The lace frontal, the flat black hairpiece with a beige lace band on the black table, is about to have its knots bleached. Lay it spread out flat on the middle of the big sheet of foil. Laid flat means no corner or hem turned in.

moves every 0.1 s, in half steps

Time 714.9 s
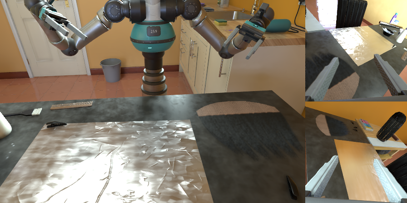C532 R434546430575541449463461415080e395575501 L575560426437537432423467554080e597587511

hold
R506510490504506499500
R515524476508514500500
R523538464515522501500
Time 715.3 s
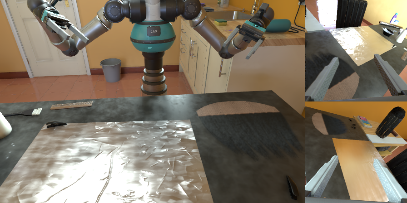C532 R436549426572544446458465416080e395575501 L575560426437537432423467554080e597587511

R528546457516528501500
R531552452518530500500
R532552450518530500500
R530552451520532500500
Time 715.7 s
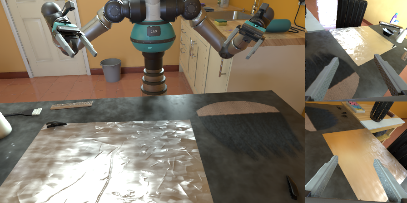C532 R443561416559552438440476423080e395575501 L575560426437537432423467554080e597587511

R531552452520532500500
R531554452519532502500
R530554451519532502500e507490456
R530552451520532500500e520502442
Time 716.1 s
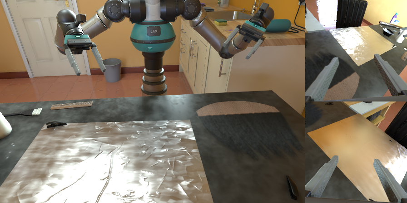C532 R449572406543562435424486437080e394572495 L575560426437537432423467554080e597587511

R531554452520532500500e531512436
R531554452520532500500e541520436
R529554455518532500500e554524435
R531552454518532500500
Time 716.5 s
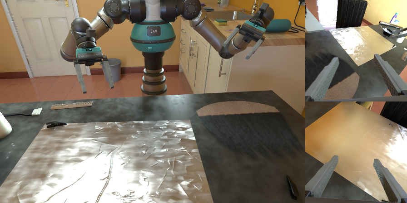C532 R456584396527572436411494455080e403575481 L575560426437537432423467554080e597587511

R531554454520532500500
R531552454521532502500
R530552457519530502500
R528550461519530502500
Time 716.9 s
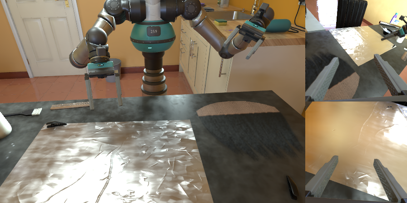C532 R463595386513581443403499476080e417579468 L575560426437537432423467554080e597587511

R525550464520532500500
R524554458515526501500e547490461
R524566450508514500500e539490471
R520572449
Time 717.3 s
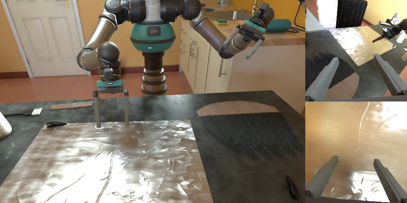C532 R468608377504587451400500491080e429577460 L575560426437537432423467554080e597587511

R515570458
R508562472
R503550487
R499532496
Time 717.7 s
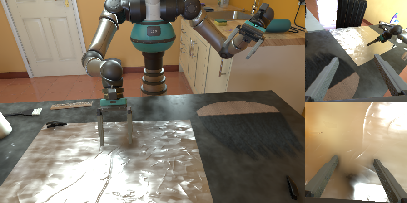C532 R470620372504587450400500491080e434579459 L575560426437537432423467554080e597587511

hold
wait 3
R500506500
R499508504
R499508523502498500500
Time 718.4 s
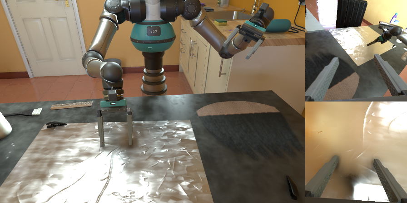C532 R470620371505586449400500491080e434580459 L575560426437537432423467554080e597587511

R497508542502496500500
R495508560502492502500
R494508569502490502500
R493510573502490500500
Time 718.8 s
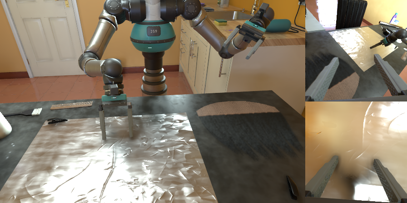C532 R469620382507586449401500486080e426583466 L575560426437537432423467554080e597587511

R496510575502490500500
R496510577504490501500
R496510575504490501500
R494510567504490501500
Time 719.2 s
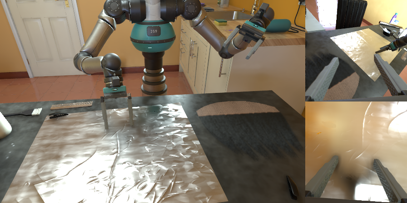C532 R468620397511586450402500479080e417585475 L575560426437537432423467554080e597587511

R496510556504492501500
R497510535
hold
hold
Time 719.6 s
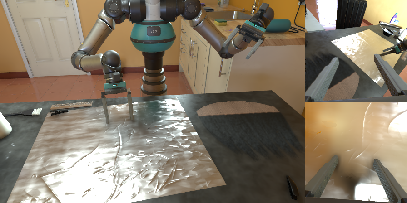C532 R468620404512586450403500476080e414585479 L575560426437537432423467554080e597587511

hold
R499490504
R501468504
R511446502500494500500
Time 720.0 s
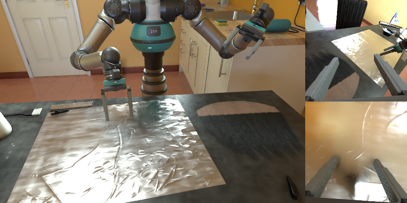C532 R468616404512587451403500476080e414584478 L575560426437537432423467554080e597587511

R526444507502488502466
R549454508502478502500
R568470510503470503500e535498464
R576478512503466503500
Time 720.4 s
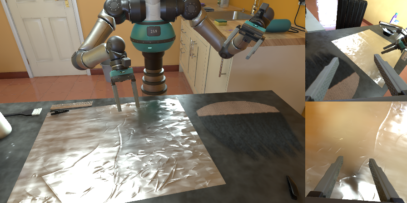C532 R479607406519588456409499459054e418582471 L575560426437537432423467554080e597587511

R581480513505464503500
R581480513505464503500
R581480515504464501500
R579484514504464501500
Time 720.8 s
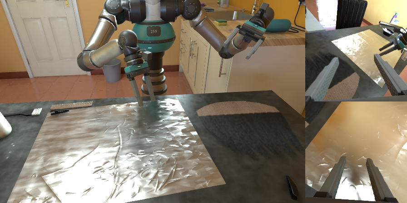C532 R497603409528589465423499436046e427580463 L575560426437537432423467554080e597587511

R579486514504464501500
R579488514505464503500
R577492514503464503500
R570496514501464506500
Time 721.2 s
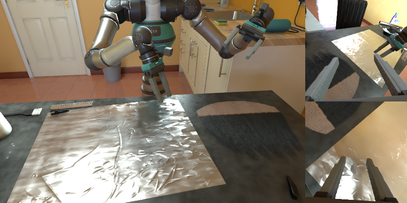C532 R513601412534591476443499418046e438577456 L575560426437537432423467554080e597587511

R566500512502466508500
R564502511504466507500e557486482
R564506511504464507500
R562508513502464508500
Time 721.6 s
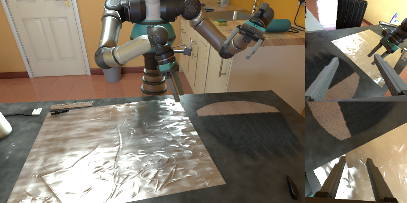C532 R527602415533594487467498406046e451573451 L575560426437537432423467554080e597587511

R562508513502466508500
R562510511502466508500
R562510511502466508500
R559510510501466506500
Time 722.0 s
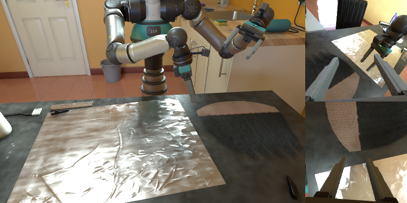C532 R540604417529596496492499400046e463568449 L575560426437537432423467554080e597587511

R555508511501468506500
R547506508501474506500
R536506507501480504500
R519504502500488502500
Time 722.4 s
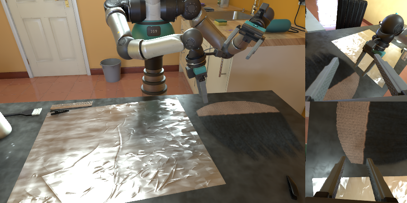C532 R549606419526597503510500401046e475563449 L575560426437537432423467554080e597587511

R506502501
hold
hold
R502524502
R507550505500498500500
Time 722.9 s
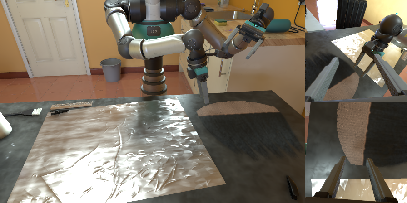C532 R550607419526597503511500401046e476563449 L575560426437537432423467554080e597587511

R509564504500496500500
R507562503
R502552502e505526515
R500538502
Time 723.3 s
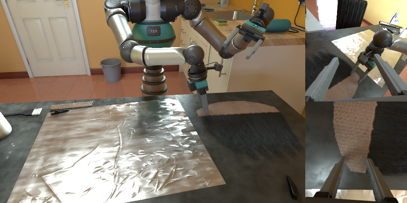C532 R551620420526597503513500401046e478568452 L575560426437537432423467554080e597587511

R500522500
hold
hold
R497516497498500502490
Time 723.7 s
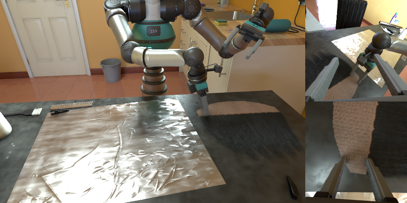C532 R552621420526596504513500401046e478568452 L575560426437537432423467554080e597587511

R499514494498500502490
R498514492498500500490
R498514490
R496514491
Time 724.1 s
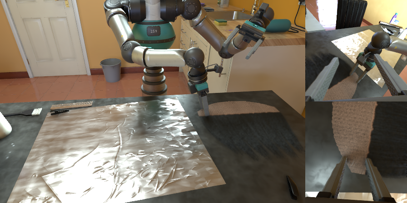C532 R552621419527596504514500401037e479568452 L574560426437537432423467554080e597587511

R496514491498502502490
R498514490498502502490
R498514490498500502490
R498514490500500502490
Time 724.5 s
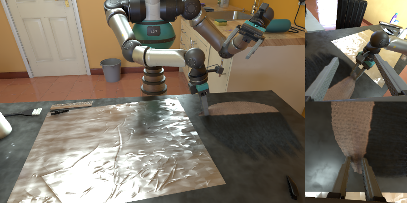C532 R552621417526596503514500401023e480567452 L575560426437537432423467554080e597587511

R496514493500502502490
R497512495500502500491
R495512497498500500493
R495510497
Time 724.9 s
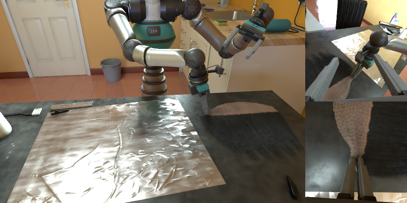C532 R552621416527596503514499401005e480566452 L575560426437537432423467554080e597587511

R496508499
R496500499
R496490501
R498474500500500502495
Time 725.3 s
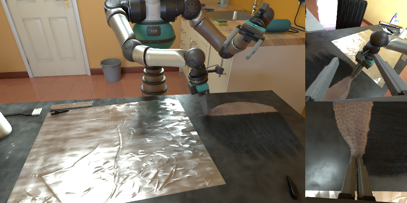C532 R552620416526597503513499401003e480566452 L575560426437537432423467554080e597587511

R500466500
R500476500500500500500
hold
hold
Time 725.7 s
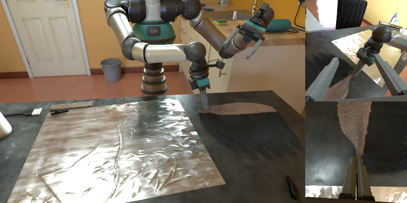C532 R552615416526597503513500401002e479564451 L575560426437537432423467554080e597587511

hold
R488500490500494500500 L491516498504500491500
R473498479500486502500 L482534494508502482500
R464498473500482502500 L474546491511502475500
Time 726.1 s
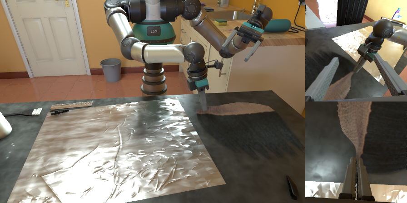C532 R549615414525597504518500402002e478563450 L573564425439543434421470553080e598586511

R464498475498482502500 L471554490512502471500
R464500475498482502500 L471558490514502468500
R464500473498482502500 L471558490513502466500
R464500473497482505500 L470556492513502466500
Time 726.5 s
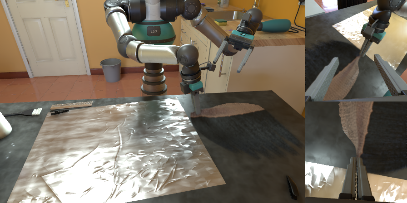C532 R541615409523597507531499405002e476561448 L567576423450562440416484552080e601582511

R462500473495484505500 L468554495514502468500e509484476
R462500473493484506500 L467550497514500468500e505486468
R462502473493484506500 L465548501516498472500e502488463
R462502475493484506500 L467544507518488480500e494494460
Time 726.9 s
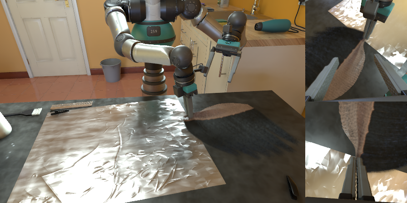C532 R533615403518598505543497410002e473559447 L559587422467578447414498551080e602579504

R467502479493486504500 L465540510520478490500
R481500486495492503500 L460536513523474493500
L459534517523474493500e477502450
L459530519523474495500e479496451
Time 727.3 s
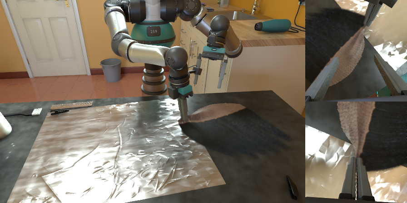C532 R528615400516599503549495413002e471558446 L551595425481588456406497535080e598580495

L458528523523474495500e477494450
L456526522523472493500e472496447
L452526523521472493500e466498446
L436530526513470495500e462498449
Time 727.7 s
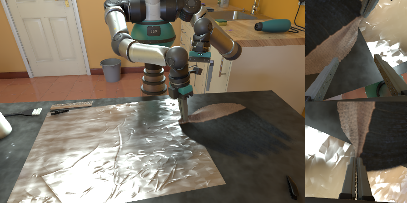C532 R529615400516599503549495413002e471558446 L542601430493595469401497515080e592579483

L421534531505468497500e458498450
L415530531500466498500e452496447
L416528528500468498500e443494445
L427524524500474498500e446492450
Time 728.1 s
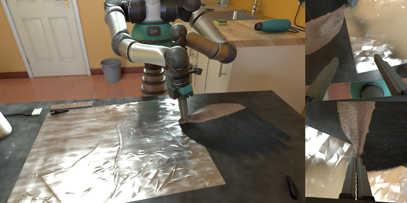C532 R529615400516599503549495413002e471558446 L524607436502595470400500491080e582578472

L443518520500480498500e455490461
L468510513500488500500e475492479
L489504504
hold
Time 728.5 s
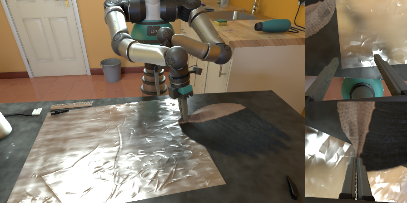C532 R529615400516599503549495413002e471558446 L516610438506595470402500481080e575577466

hold
L491518506e500500498
L482534512e497496495
L480542510e499494494
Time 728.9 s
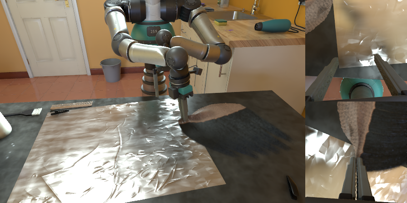C532 R529615400516599503549495413002e471558446 L515614440506595470402500482080e575577466

L485542507e501492496
L493538506e504496499
L498528502e506496501
L502520502e504498501
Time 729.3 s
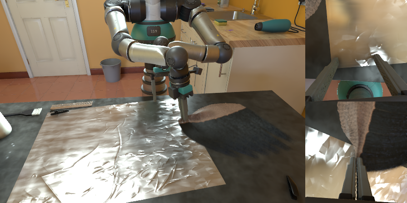C532 R529615400516599503549494413002e471558446 L512620441505595469402500482080e575575465

hold
hold
hold
L502514502
L502512502502500502500e506494499
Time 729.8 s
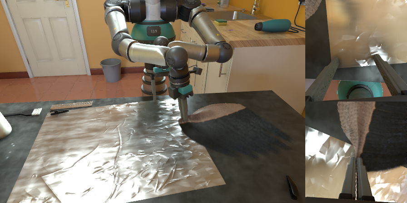C532 R529615400516599503549495413002e471558446 L512620441505595469402500482080e575575465

L502510502e506492499
Le504498501
hold
hold
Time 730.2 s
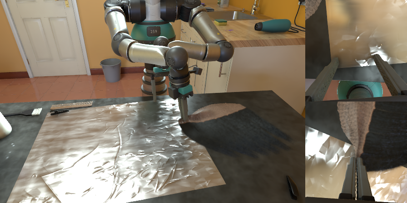C532 R529615400516599503549495413002e471558446 L512620441505595469402499482080e576573464

R481502488497494503500
R460504476493488506500
R446506469490484508500
R441508466488482511500
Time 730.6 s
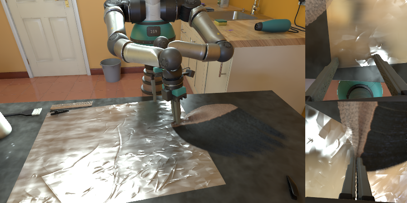C532 R520616395511599498557492418002e467558445 L512620441505595469402499482080e576573464

R438508466490482510500
R438506468492484512500
R436506469493486514500
R436506469495488513500
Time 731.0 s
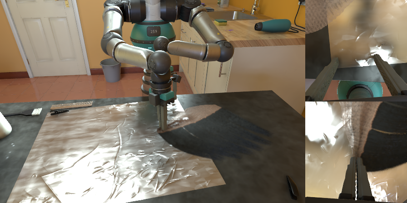C532 R506618388503600493566493426002e461557444 L512620441505595469402499482080e576573464

R434504471494490511500
R435500473494490511500
R435500475496490511500
R435500475496492511500
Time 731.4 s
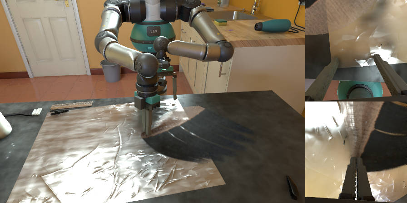C532 R492618383496599490572496431002e456556443 L512620441505595469402499482080e576573464

R434500477496494511500e476502501
R434500479496494511500
R441500482496494509500
R450500484495496507500
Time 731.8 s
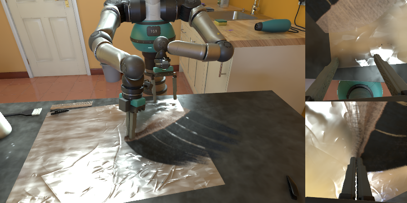C532 R479618378489598486575499434002e450556444 L512620441505595469402500482080e576573464

R471500490499498504500
hold
hold
hold
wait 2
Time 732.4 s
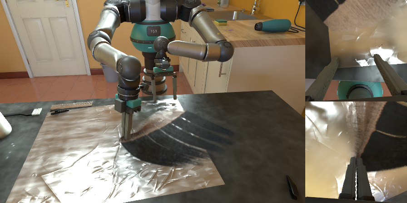C532 R477618378488598486576500435002e449555444 L512620441505595469402499482080e576573464

R479500496498504502500
R454500494497508503500
R437500493495510503500
R431502492495510505500
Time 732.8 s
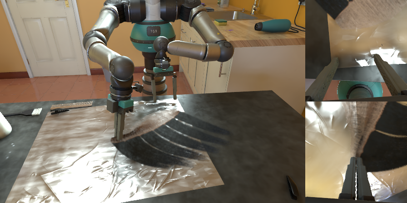C532 R469617377486598484572499431002e443555444 L512620441505595469402499482080e576573464

R430502490497510505500
R428500491497510505500
R429500493495510505500
R429500495495512505500
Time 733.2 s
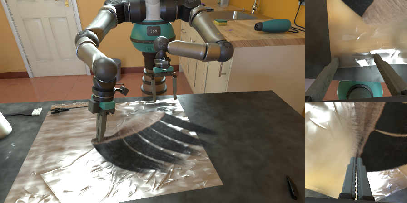C532 R453617375481597482567500426002e435555446 L512620441505595469402499482080e576573464

R429502495497510505500
R429502495498508502500
R430502497498508502500
R430502499498508502500
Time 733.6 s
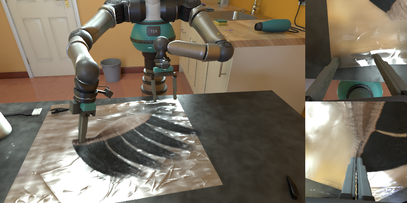C532 R438618374478596482562500421002e429555448 L512620441505595469402499482080e576573464

R430502499498508502500
R432502498498508502500
R440500498498506502500
R453500500498504502500
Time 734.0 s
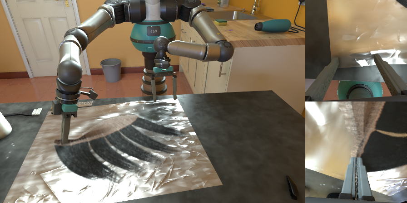C532 R424618374476595482558500418002e424554450 L512620441505595469402499482080e576573464

R473502500
R492502500
hold
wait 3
R500502498
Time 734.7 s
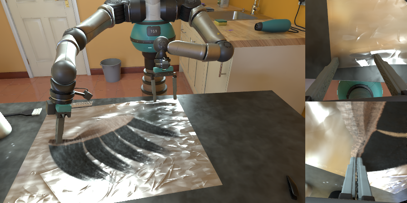C532 R421618374475595482557500418002e423554451 L512620441505595469402499482080e576573464

hold
hold
hold
R501510496
R503518495
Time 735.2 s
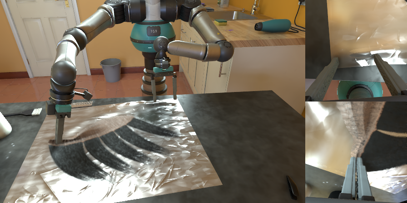C532 R421618374475595482557500418002e424554450 L512620441505595469402499482080e576573464

R503522495
R502522498500502500511
R497516505
R494510510500500500524
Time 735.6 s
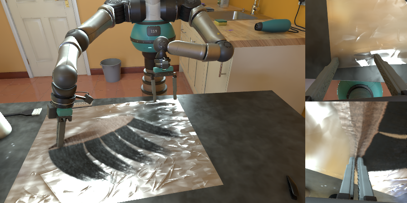C532 R421621374475595482556499417011e425555450 L512620441505595469402499482080e576573464

R491508514
R491508514
hold
hold
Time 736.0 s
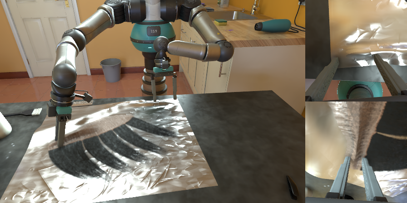C532 R420621376475595482557499418026e421555452 L512620441505595469402499482080e576573464

R497508503
hold
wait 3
R503508495500500502507
R506508489502500502516
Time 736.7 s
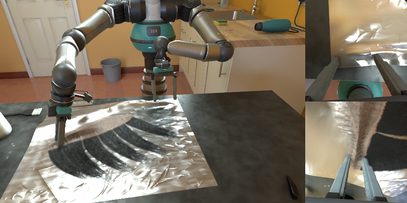C532 R420621376474595482556500417027e422555452 L512620441505595469402499482080e576573464

R509508486
R506508489500500500516
R506508490
R506508490
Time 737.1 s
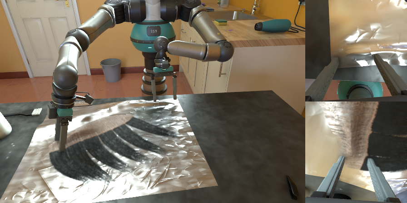C532 R421621373474595483556500417052e426555449 L512620441505595469402499482080e576573464

R505508493500500500497
R503508495500500500490
R502508498500500498490
R502508500500500498508
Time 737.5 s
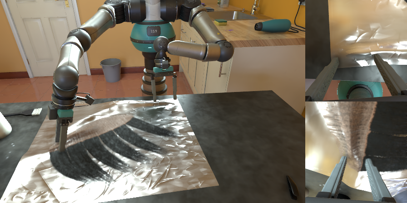C532 R422621372474595483556500417042e428554449 L512620441505595469402499482080e576573464

hold
hold
hold
hold
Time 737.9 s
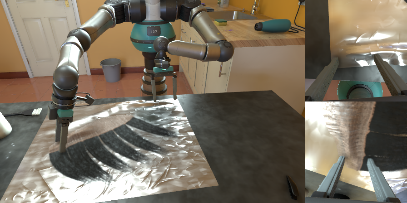C532 R422621372474595482556500417051e428554449 L512620441505595469402499482080e576573464

R500488502 L505490497e509482494
R503468505 L512468491e517458484
R516452517e468492513 L527450482500506502500e535434484
R528452535 L540448479500514502500e553434499
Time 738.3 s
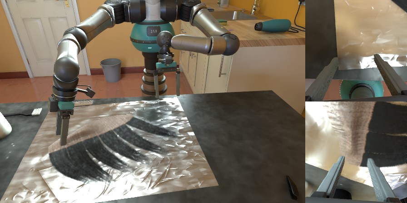C532 R424614375475595482556500417051e424553450 L517613438504595470401499485080e580565462

R531462538 L560460475500524502500e573446527
R528474535 L574470474500532502500e587456551
R519486521 L580472471500534502500e582458560
L574468472498536502500e571468564
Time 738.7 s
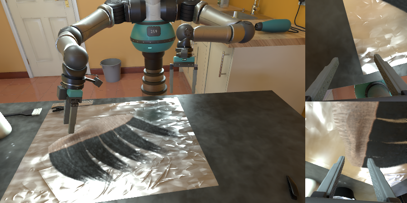C532 R429609381474595482556500417051e418553453 L532605432496595470400498507080e596555470

R500500500 L558468475493534504500
L543472481489530506500
L525474484484528510500
L517476484480526512500
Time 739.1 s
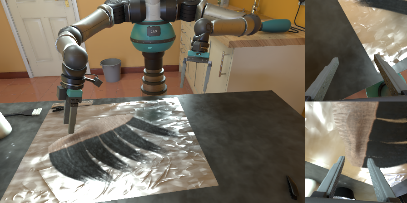C532 R429609381475595483556500417051e418552453 L540599428483591463405494530080e607550483

L514478487479526515500
L512476487479524515500
L512474489479524515500
L510472490479524515500
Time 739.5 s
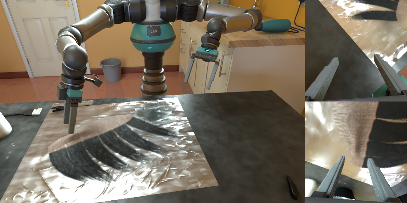C532 R429609381475595483556500417051e418552453 L543594426466582454412491548080e614546496

L510470488477524515500
L508470488477526515500
L510470490478526513500
L508468490478524513500
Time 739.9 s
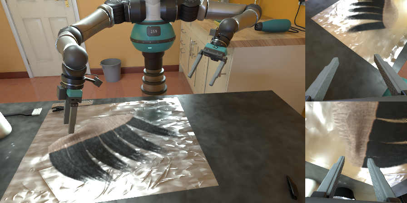C532 R429609381475595483556500417051e418552453 L545587423449570449424492564080e617542506

L508468490477524515500
L509468492479524515500
L510470492478524513500
L509470492478524513500
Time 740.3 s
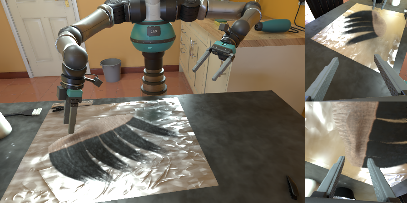C532 R429609381475595483556500417051e418552453 L547580422434555449437496577080e618540511

L507474494482520512500
L505478495486516509500
L502488498491510504500
hold
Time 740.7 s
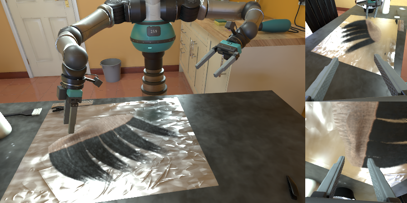C532 R429609381475595483556500417051e418552453 L548577421427547451445500583080e618540512

hold
hold
R509516504500502500500
R518532506500504500500
R518546506500504502500
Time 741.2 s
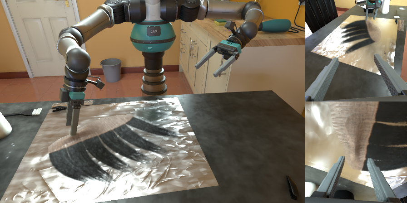C532 R431612381474595483555500417051e418554453 L548577421427547451445500583080e618540512

R511548506500504502500
R505544503
R502532502
R500518500
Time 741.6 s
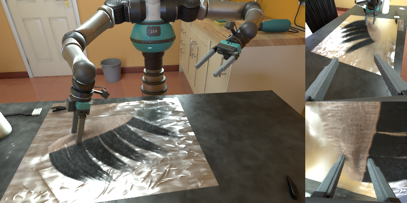C532 R432621382473595484554501416052e421558453 L548577421427547451445500583080e618540512

R498508500500500498507
R502508498
R503508493502500500515
R505508493
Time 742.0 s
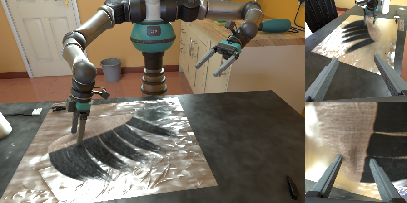C532 R433621381474595484554500416067e422558453 L548577421427547451445500583080e618540512

R503508493500500500510
R505508493
R503508493
R503508495500500500497
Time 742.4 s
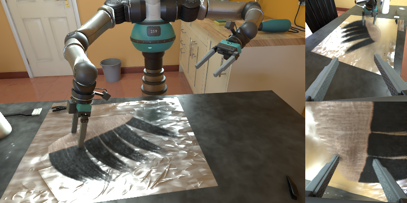C532 R434621380473595484554501416077e424557451 L548577421427547451445500583080e618540512

R502508498500500498490
hold
R500508500500500500509
R500508500
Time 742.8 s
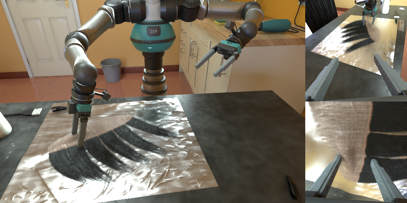C532 R434621379473595484554501416068e424557451 L548577421427547451445500583080e618540512

hold
hold
hold
R498508500500500498505
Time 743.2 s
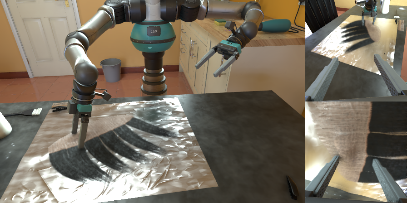C532 R434621379473595483554500416079e424557451 L548577421427547451445500583080e618540512

R500506500
R498496500
R500480502
R504462511500500500500
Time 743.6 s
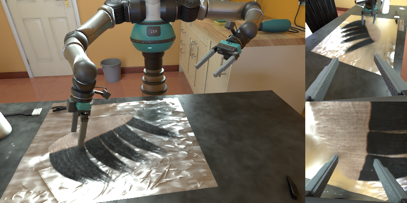C532 R434618380474595484554500416080e424557451 L548577421427547451445500583080e618540512

R511452524
R515460530
R514472528
R510486516
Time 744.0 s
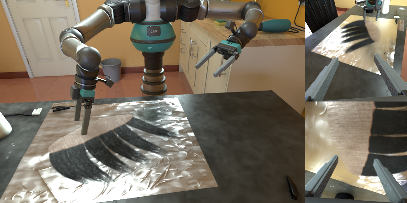C532 R437610385474595483554500416080e419554453 L548577421427547451445500583080e618540512

hold
hold
hold
R517498503501508494460
R534496507501516485460
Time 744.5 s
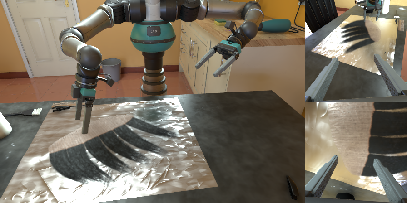C532 R439610385475596484552500414078e419554453 L548577421427547451445500583080e618540512

R550494512502522479460
R558494514501524477460
R562494513501526475460
R564492513500528473467
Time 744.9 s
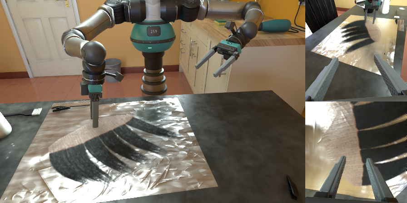C532 R450609388488599488535493407042e421555452 L548577421427547451445500583080e618540512

R566492514502530473500
R566492514502528473500
R564496513502528473500
R564496511500528473500e509524504
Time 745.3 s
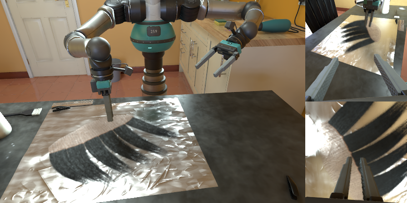C532 R464607391506599490513490401018e423558452 L548577421427547451445500583080e618540512

R568498512501530475500
R568500512501532475500
R568502512501532477500
R570504512501530477500
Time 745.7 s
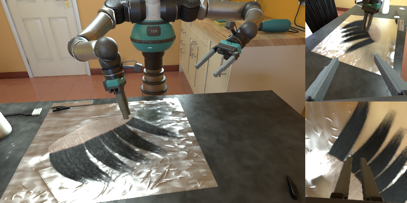C532 R479607394521597488488490401018e425563453 L548577421427547451445500583080e618540512

R570508510501532477500
R568510510501532477500
R565508508502530479500
R559506508502528481500
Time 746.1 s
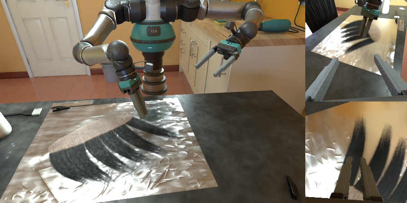C532 R494609396532593483464495407018e429569454 L548577421427547451445500583080e618540512

R549506508503522483500
R536504507501516487500
R521502502501510494500
R508500500500504498500
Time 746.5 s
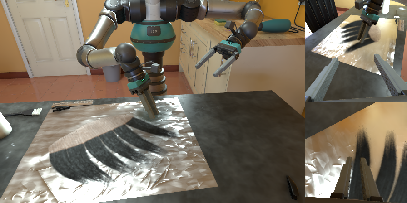C532 R502610397538590479452500412018e431572455 L548577421427547451445500583080e618540512

hold
hold
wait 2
R498500500
hold
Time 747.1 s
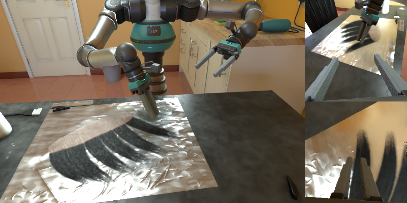C532 R502610397538590479452500412018e431572455 L548577421427547451445500583080e618540512

hold
hold
R502516500498500500500
R506532501
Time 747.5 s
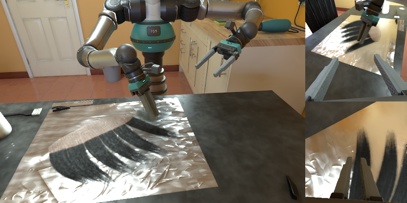C532 R502612397538590478452499412018e431572455 L548577421427547451445500583080e618540512

R506542501496500501500
R504542499
R502538500
R502528500
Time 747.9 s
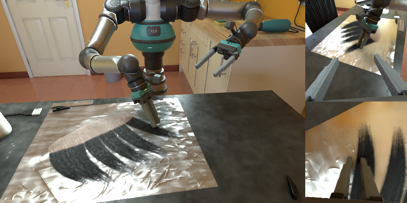C532 R503620397538590477452498412018e432576457 L548577421427547451445500583080e618540512

R500516500
R498508500500500502512
R495508497
R494508493502500502520
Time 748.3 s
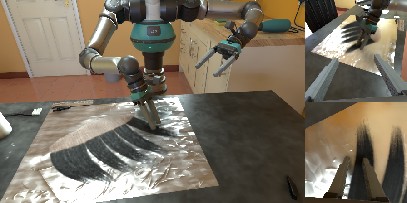C532 R502620396538590476452497412034e432576457 L548577421427547451445500583080e618540512

R492508491
R492508490502500500516
R491508488
R492508490502500502516
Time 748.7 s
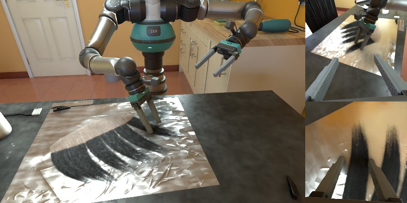C532 R501620394539589477452499412058e433575457 L548577421427547451445500583080e618540512

R491508488
R492508490500500502515
R491508488500500502500
R492508490
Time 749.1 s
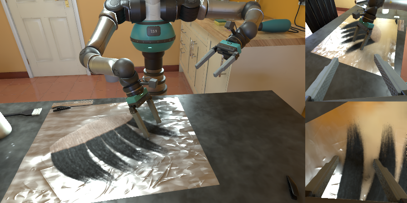C532 R500620391539590478452500412078e433574456 L548577421427547451445500583080e618540512

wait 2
R498508498
hold
R498504498
R496486499
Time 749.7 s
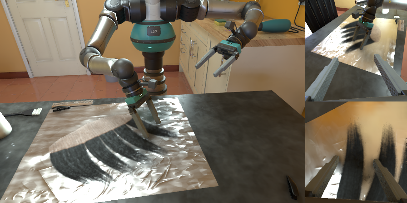C532 R499620391538590479452500412078e434574455 L548577421427547451445500583080e618540512

R494466501498502502500
R484454510498510500500
R469462519500520498500
R456474524500528498500e458510525
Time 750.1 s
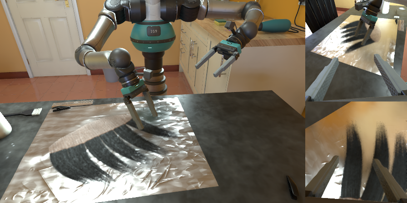C532 R494612393536590474443499418078e429572456 L548577421427547451445500583080e618540512

R454482524500530498500
R460490523500526498500
R469492517500520498500
R483496508
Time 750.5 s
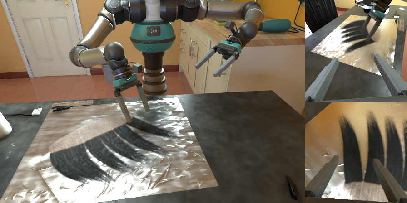C532 R487610397532589467430499429078e421574462 L548577421427547451445500583080e618540512

hold
R500500500
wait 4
R502500500
hold
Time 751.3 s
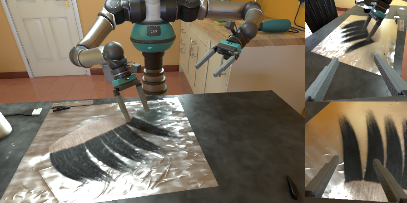C532 R487610397532589468430499429078e420574462 L548577421427547451445500583080e618540512

hold
hold
R520506500502490500460
R543510499502480502460
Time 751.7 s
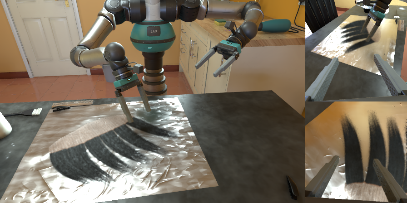C532 R490611397534589470434500425074e422574461 L548577421427547451445500583080e618540512

R559514498500472502460
R559518498500470502460
R551528499500474502460
R541536499500480502467
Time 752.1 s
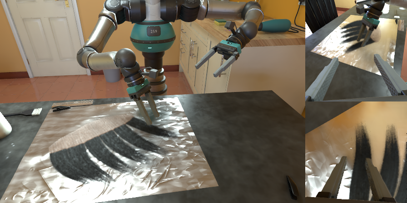C532 R501615397538590478450500414038e430574457 L548577421427547451445500583080e618540512

R522538499500490500500
R506536501
R500524500
R500508498500500500509
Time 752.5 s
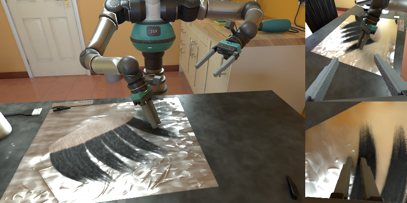C532 R503620397539590478452499412018e433576457 L548577421427547451445500583080e618540512

R497508497
R494508493502500500518
R494508493
R494508493500500502510
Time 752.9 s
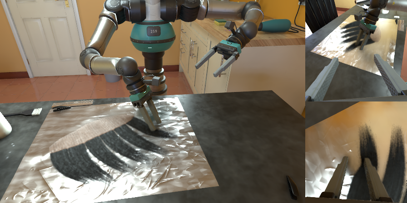C532 R502620395539590479452500412040e433576457 L548577421427547451445500583080e618540512

R492508491
R495508495
R495508495
hold
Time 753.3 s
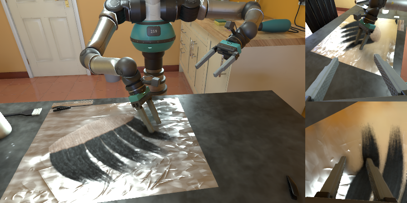C532 R502620394539590479453500412045e433575456 L548577421427547451445500583080e618540512

hold
R496508501
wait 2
R498486498
R500468498502500502500
R503466497501490504500
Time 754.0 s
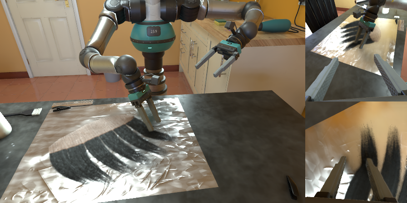C532 R502617394538590479452500412045e433574455 L548577421427547451445500583080e618540512

R504482499501478506500
R503492497502470508500
R503494495500466510500
R505494497501466512500
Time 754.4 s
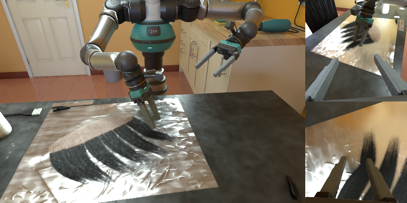C532 R502615393537592487471498404045e437569451 L548577421427547451445500583080e618540512

R505496497503466512500
R505496497503466512500
R503498495501464512500
R503496495500466510500
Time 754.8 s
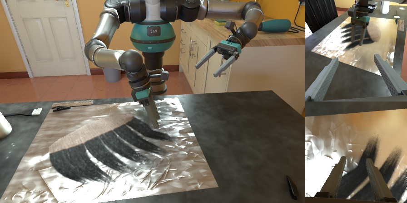C532 R503614392531595497497498400045e444564447 L548577421427547451445500583080e618540512

R503498495502468510500
R503498495502472508500
R503498497502478508500
R502498498499488504500
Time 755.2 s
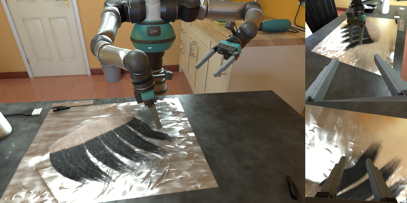C532 R504613391524597504518500402045e451559444 L548577421427547451445500583080e618540512

hold
hold
R500500500500500500500
R500500500500498500500
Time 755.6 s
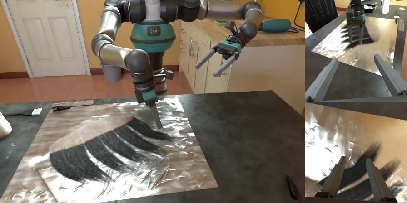C532 R504613391524597504519500402045e452559444 L548577421427547451445500583080e618540512

R506504499500492502500
R512510497500484502500
R518512498499476504500
R520516498499474504500
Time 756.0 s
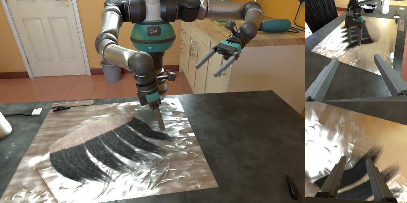C532 R506615391522597507530500405045e457557444 L548577421427547451445500583080e618540512

R520520498498476502500
R514524497498482502500
R506526499498490502500
R504526499
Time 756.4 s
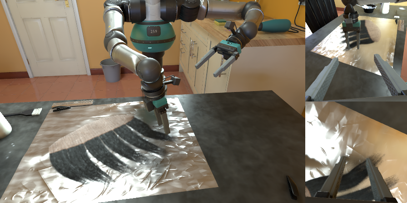C532 R509619391519598509543500410045e465556444 L548577421427547451445500583080e618540512

R502518500
R500508498500500500509
R501508496
R503508493500502500514
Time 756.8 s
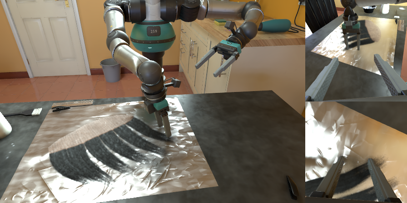C532 R510621390519598509543500410054e467555444 L548577421427547451445500583080e618540512

R504508491500502500500
R504508491500500500509
R504508491e551478508
Re554474511
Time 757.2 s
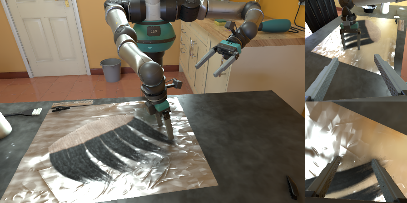C532 R511621388519598509543500410071e476551445 L548577421427547451445500583080e618540512

hold
hold
hold
hold
hold
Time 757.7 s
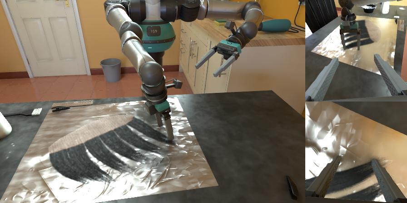C532 R511621388519598509543500410071e480549446 L548577421427547451445500583080e618540512

R502498498e466520493
R498488500
R495478503
R488472513500498498500
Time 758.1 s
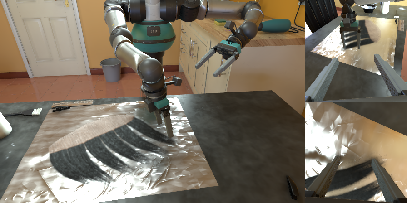C532 R510618389519598509543500410071e470553444 L548577421427547451445500583080e618540512

R476468523502494498500
R454474534502490498460
R439484548502484498460
R428494556503482495460
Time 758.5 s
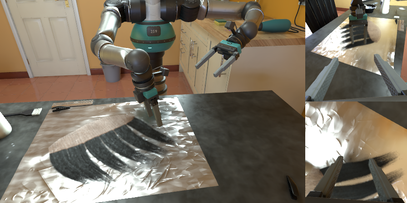C532 R499613397519598511551500414054e451559445 L548577421427547451445500583080e618540512

R426498557505480495466
R428498554505480495500
R435498551503482497500
R440498546503484497500
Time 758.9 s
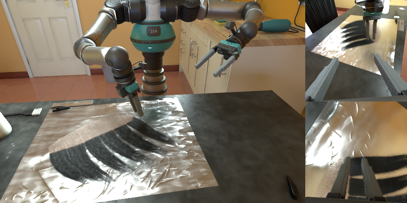C532 R484613408520597516562500421024e432563450 L548577421427547451445500583080e618540512

R452498535502486498500
R467500526502490498500
R483500514
hold
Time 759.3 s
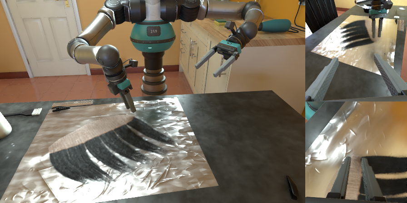C532 R478613413521596517566499425024e423564454 L548577421427547451445500583080e618540512

hold
hold
R509520502500500500505
R515540503
R513546503
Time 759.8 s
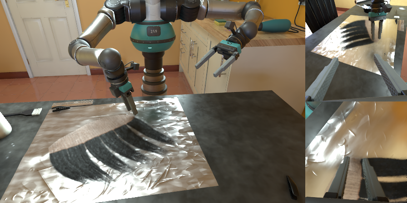C532 R480617413521596518566499425029e425566455 L548577421427547451445500583080e618540512

R504536501
R502522500
R500510500500500500508
R502510500
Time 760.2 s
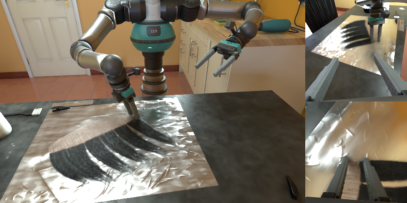C532 R481621413521596517566499425037e426567455 L548577421427547451445500583080e618540512

R500510500502500502509
R500510500
R500510500
hold
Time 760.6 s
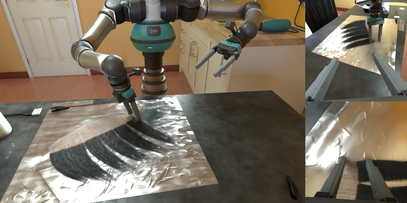C532 R481621413521596518566500425045e427567454 L548577421427547451445500583080e618540512

hold
hold
R500510500500500500506
R502510498
R502510498500500502508
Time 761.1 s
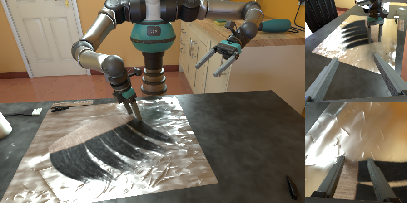C532 R482621412520596519566500425055e427567454 L548577421427547451445500583080e618540512

R503510497
R503510497
hold
hold
hold
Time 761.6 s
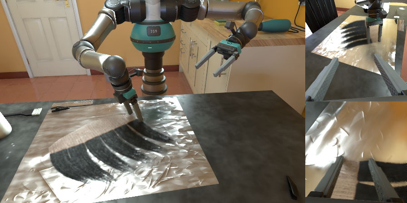C532 R482621412520596518566501425057e428567453 L548577421427547451445500583080e618540512

R498488500
R498466498500504500500
R496456491498518498500
R490462484493532497493
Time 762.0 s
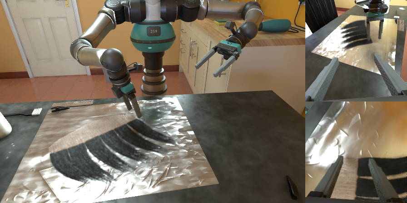C532 R481614410522596516559500420057e427565453 L548577421427547451445500583080e618540512

R484474475491548498500
R481482469489560496500
R481484467487564497500
R479486468487564497500
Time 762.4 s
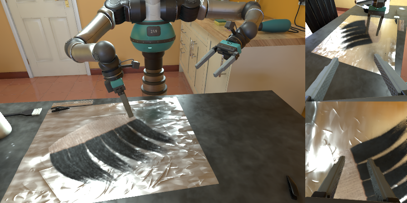C532 R477610404526596496520491403050e420565457 L548577421427547451445500583080e618540512

R478488466487564497500
R478490466489564496500
R478492466489566496500e492512512
R480494463487564495500
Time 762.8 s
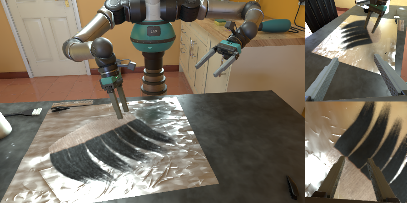C532 R473608397522595476473482405050e416566460 L548577421427547451445500583080e618540512

R484498463485562487500
R485498460483558477500
R485500460482556471500
R487502458481556469500
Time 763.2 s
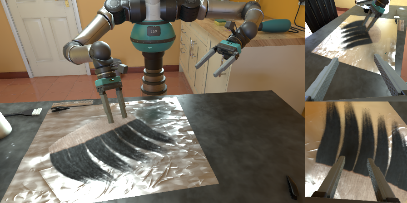C532 R469608388522587455433480429050e414570464 L548577421427547451445500583080e618540512

R488504455481554469500
R488506455479554470500
R489508457480554472500
R489508459482552471500
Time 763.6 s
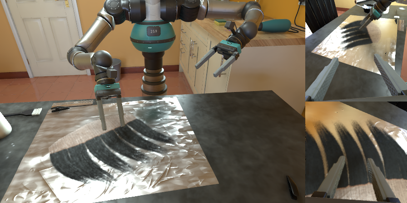C532 R467609379517574435407490463050e415577469 L548577421427547451445500583080e618540512

R488506464484546475500
R490506472488538480500
R495502485492522490500
hold
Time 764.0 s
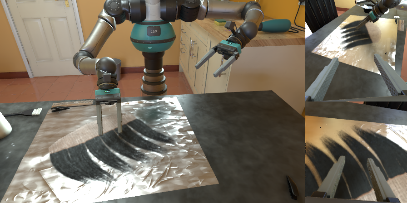C532 R465610374510567427401499486050e420583471 L548577421427547451445500583080e618540512

hold
hold
R496514501500500500500
R492528500
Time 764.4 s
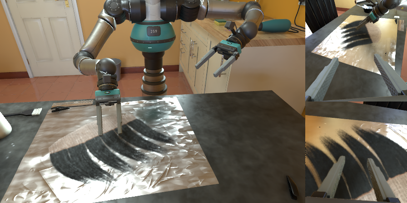C532 R465612374510567427401499486050e419583471 L548577421427547451445500583080e618540512

R490538500
R494538501
R497536503
R500526500
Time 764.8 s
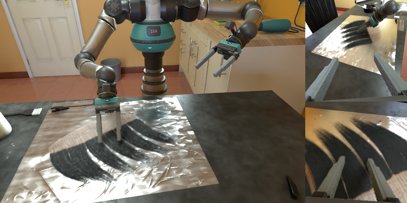C532 R464620374510567426401499486050e420585473 L548577421427547451445500583080e618540512

R500514500
R500506498
R499506484502502500500
R499506465502504500500
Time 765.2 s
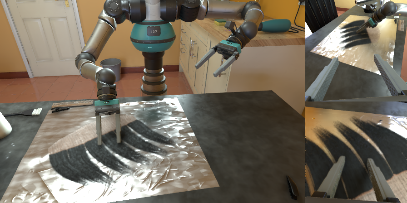C532 R464620371510567426401500487050e421586473 L548577421427547451445500583080e618540512

R499506455502504502500
R499506457500504502500
R500506473500504500500
hold
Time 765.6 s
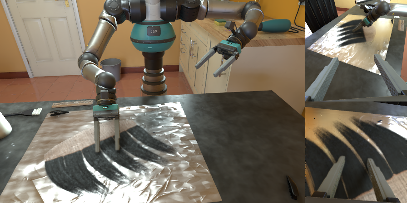C532 R464620364508566426401500489050e426584468 L548577421427547451445500583080e618540512

hold
hold
R498506480502502502500
R497506460502504502500
R498506445502506500500
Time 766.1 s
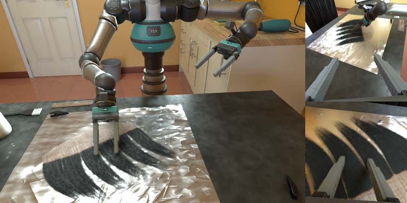C532 R463620360507567426400500491050e429583465 L548577421427547451445500583080e618540512

R498506441502508500500
R499508439502508502500
R502508440502508502500e548456455
R499508447502506500500e543450454
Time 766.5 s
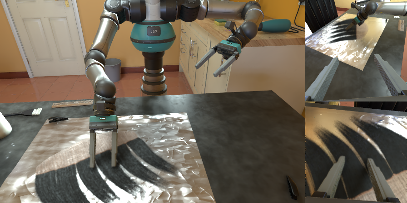C532 R464620347503567426400500496050e439576455 L548577421427547451445500583080e618540512

R494508454500506500500e543454462
R496508474e530474477
R498508490
hold
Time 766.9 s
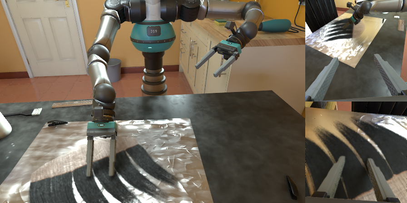C532 R463620341501566425400500499050e444570450 L548577421427547451445500583080e618540512

hold
R500486502
R499464504e472484496
R499438513
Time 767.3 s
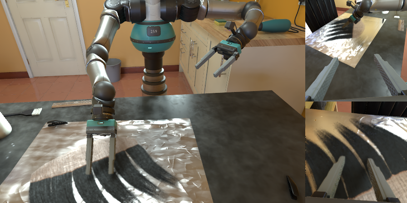C532 R463617341501567425400500499050e442569450 L548577421427547451445500583080e618540512

R496430528500500500530
R494430550500498500500
R490436570
R491440580498498500500
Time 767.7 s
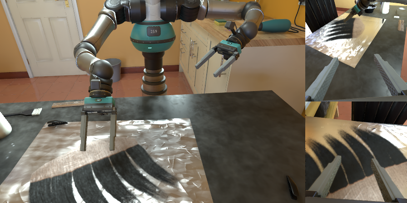C532 R461602351501566425400499498072e428568454 L548577421427547451445500583080e618540512

R491440580
R491440580500496498500
R491440580500496498500
R491444580498498500500
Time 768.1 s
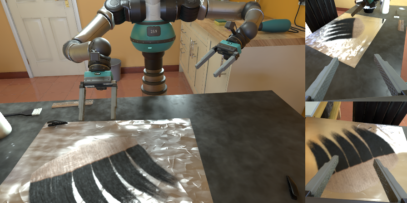C532 R459589368503565424400500496080e414567462 L548577421427547451445500583080e618540512

R493446573498498500500
R493454563
R492460551500498500500
R496478529
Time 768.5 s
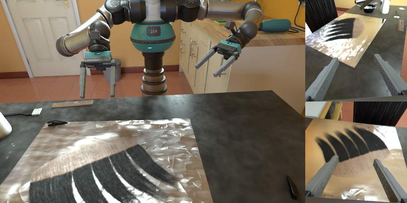C532 R458579382504564423400499495080e406564468 L548577421427547451445500583080e618540512

hold
R500500500
hold
hold
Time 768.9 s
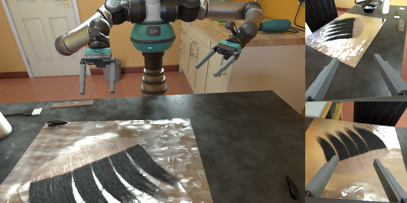C532 R458578384504564424400500494080e405564468 L548577421427547451445500583080e618540512

hold
hold
hold
hold
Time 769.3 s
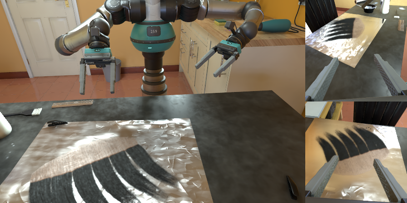C532 R458578383504564424400500494080e405564468 L548577421427547451445500583080e618540512

done
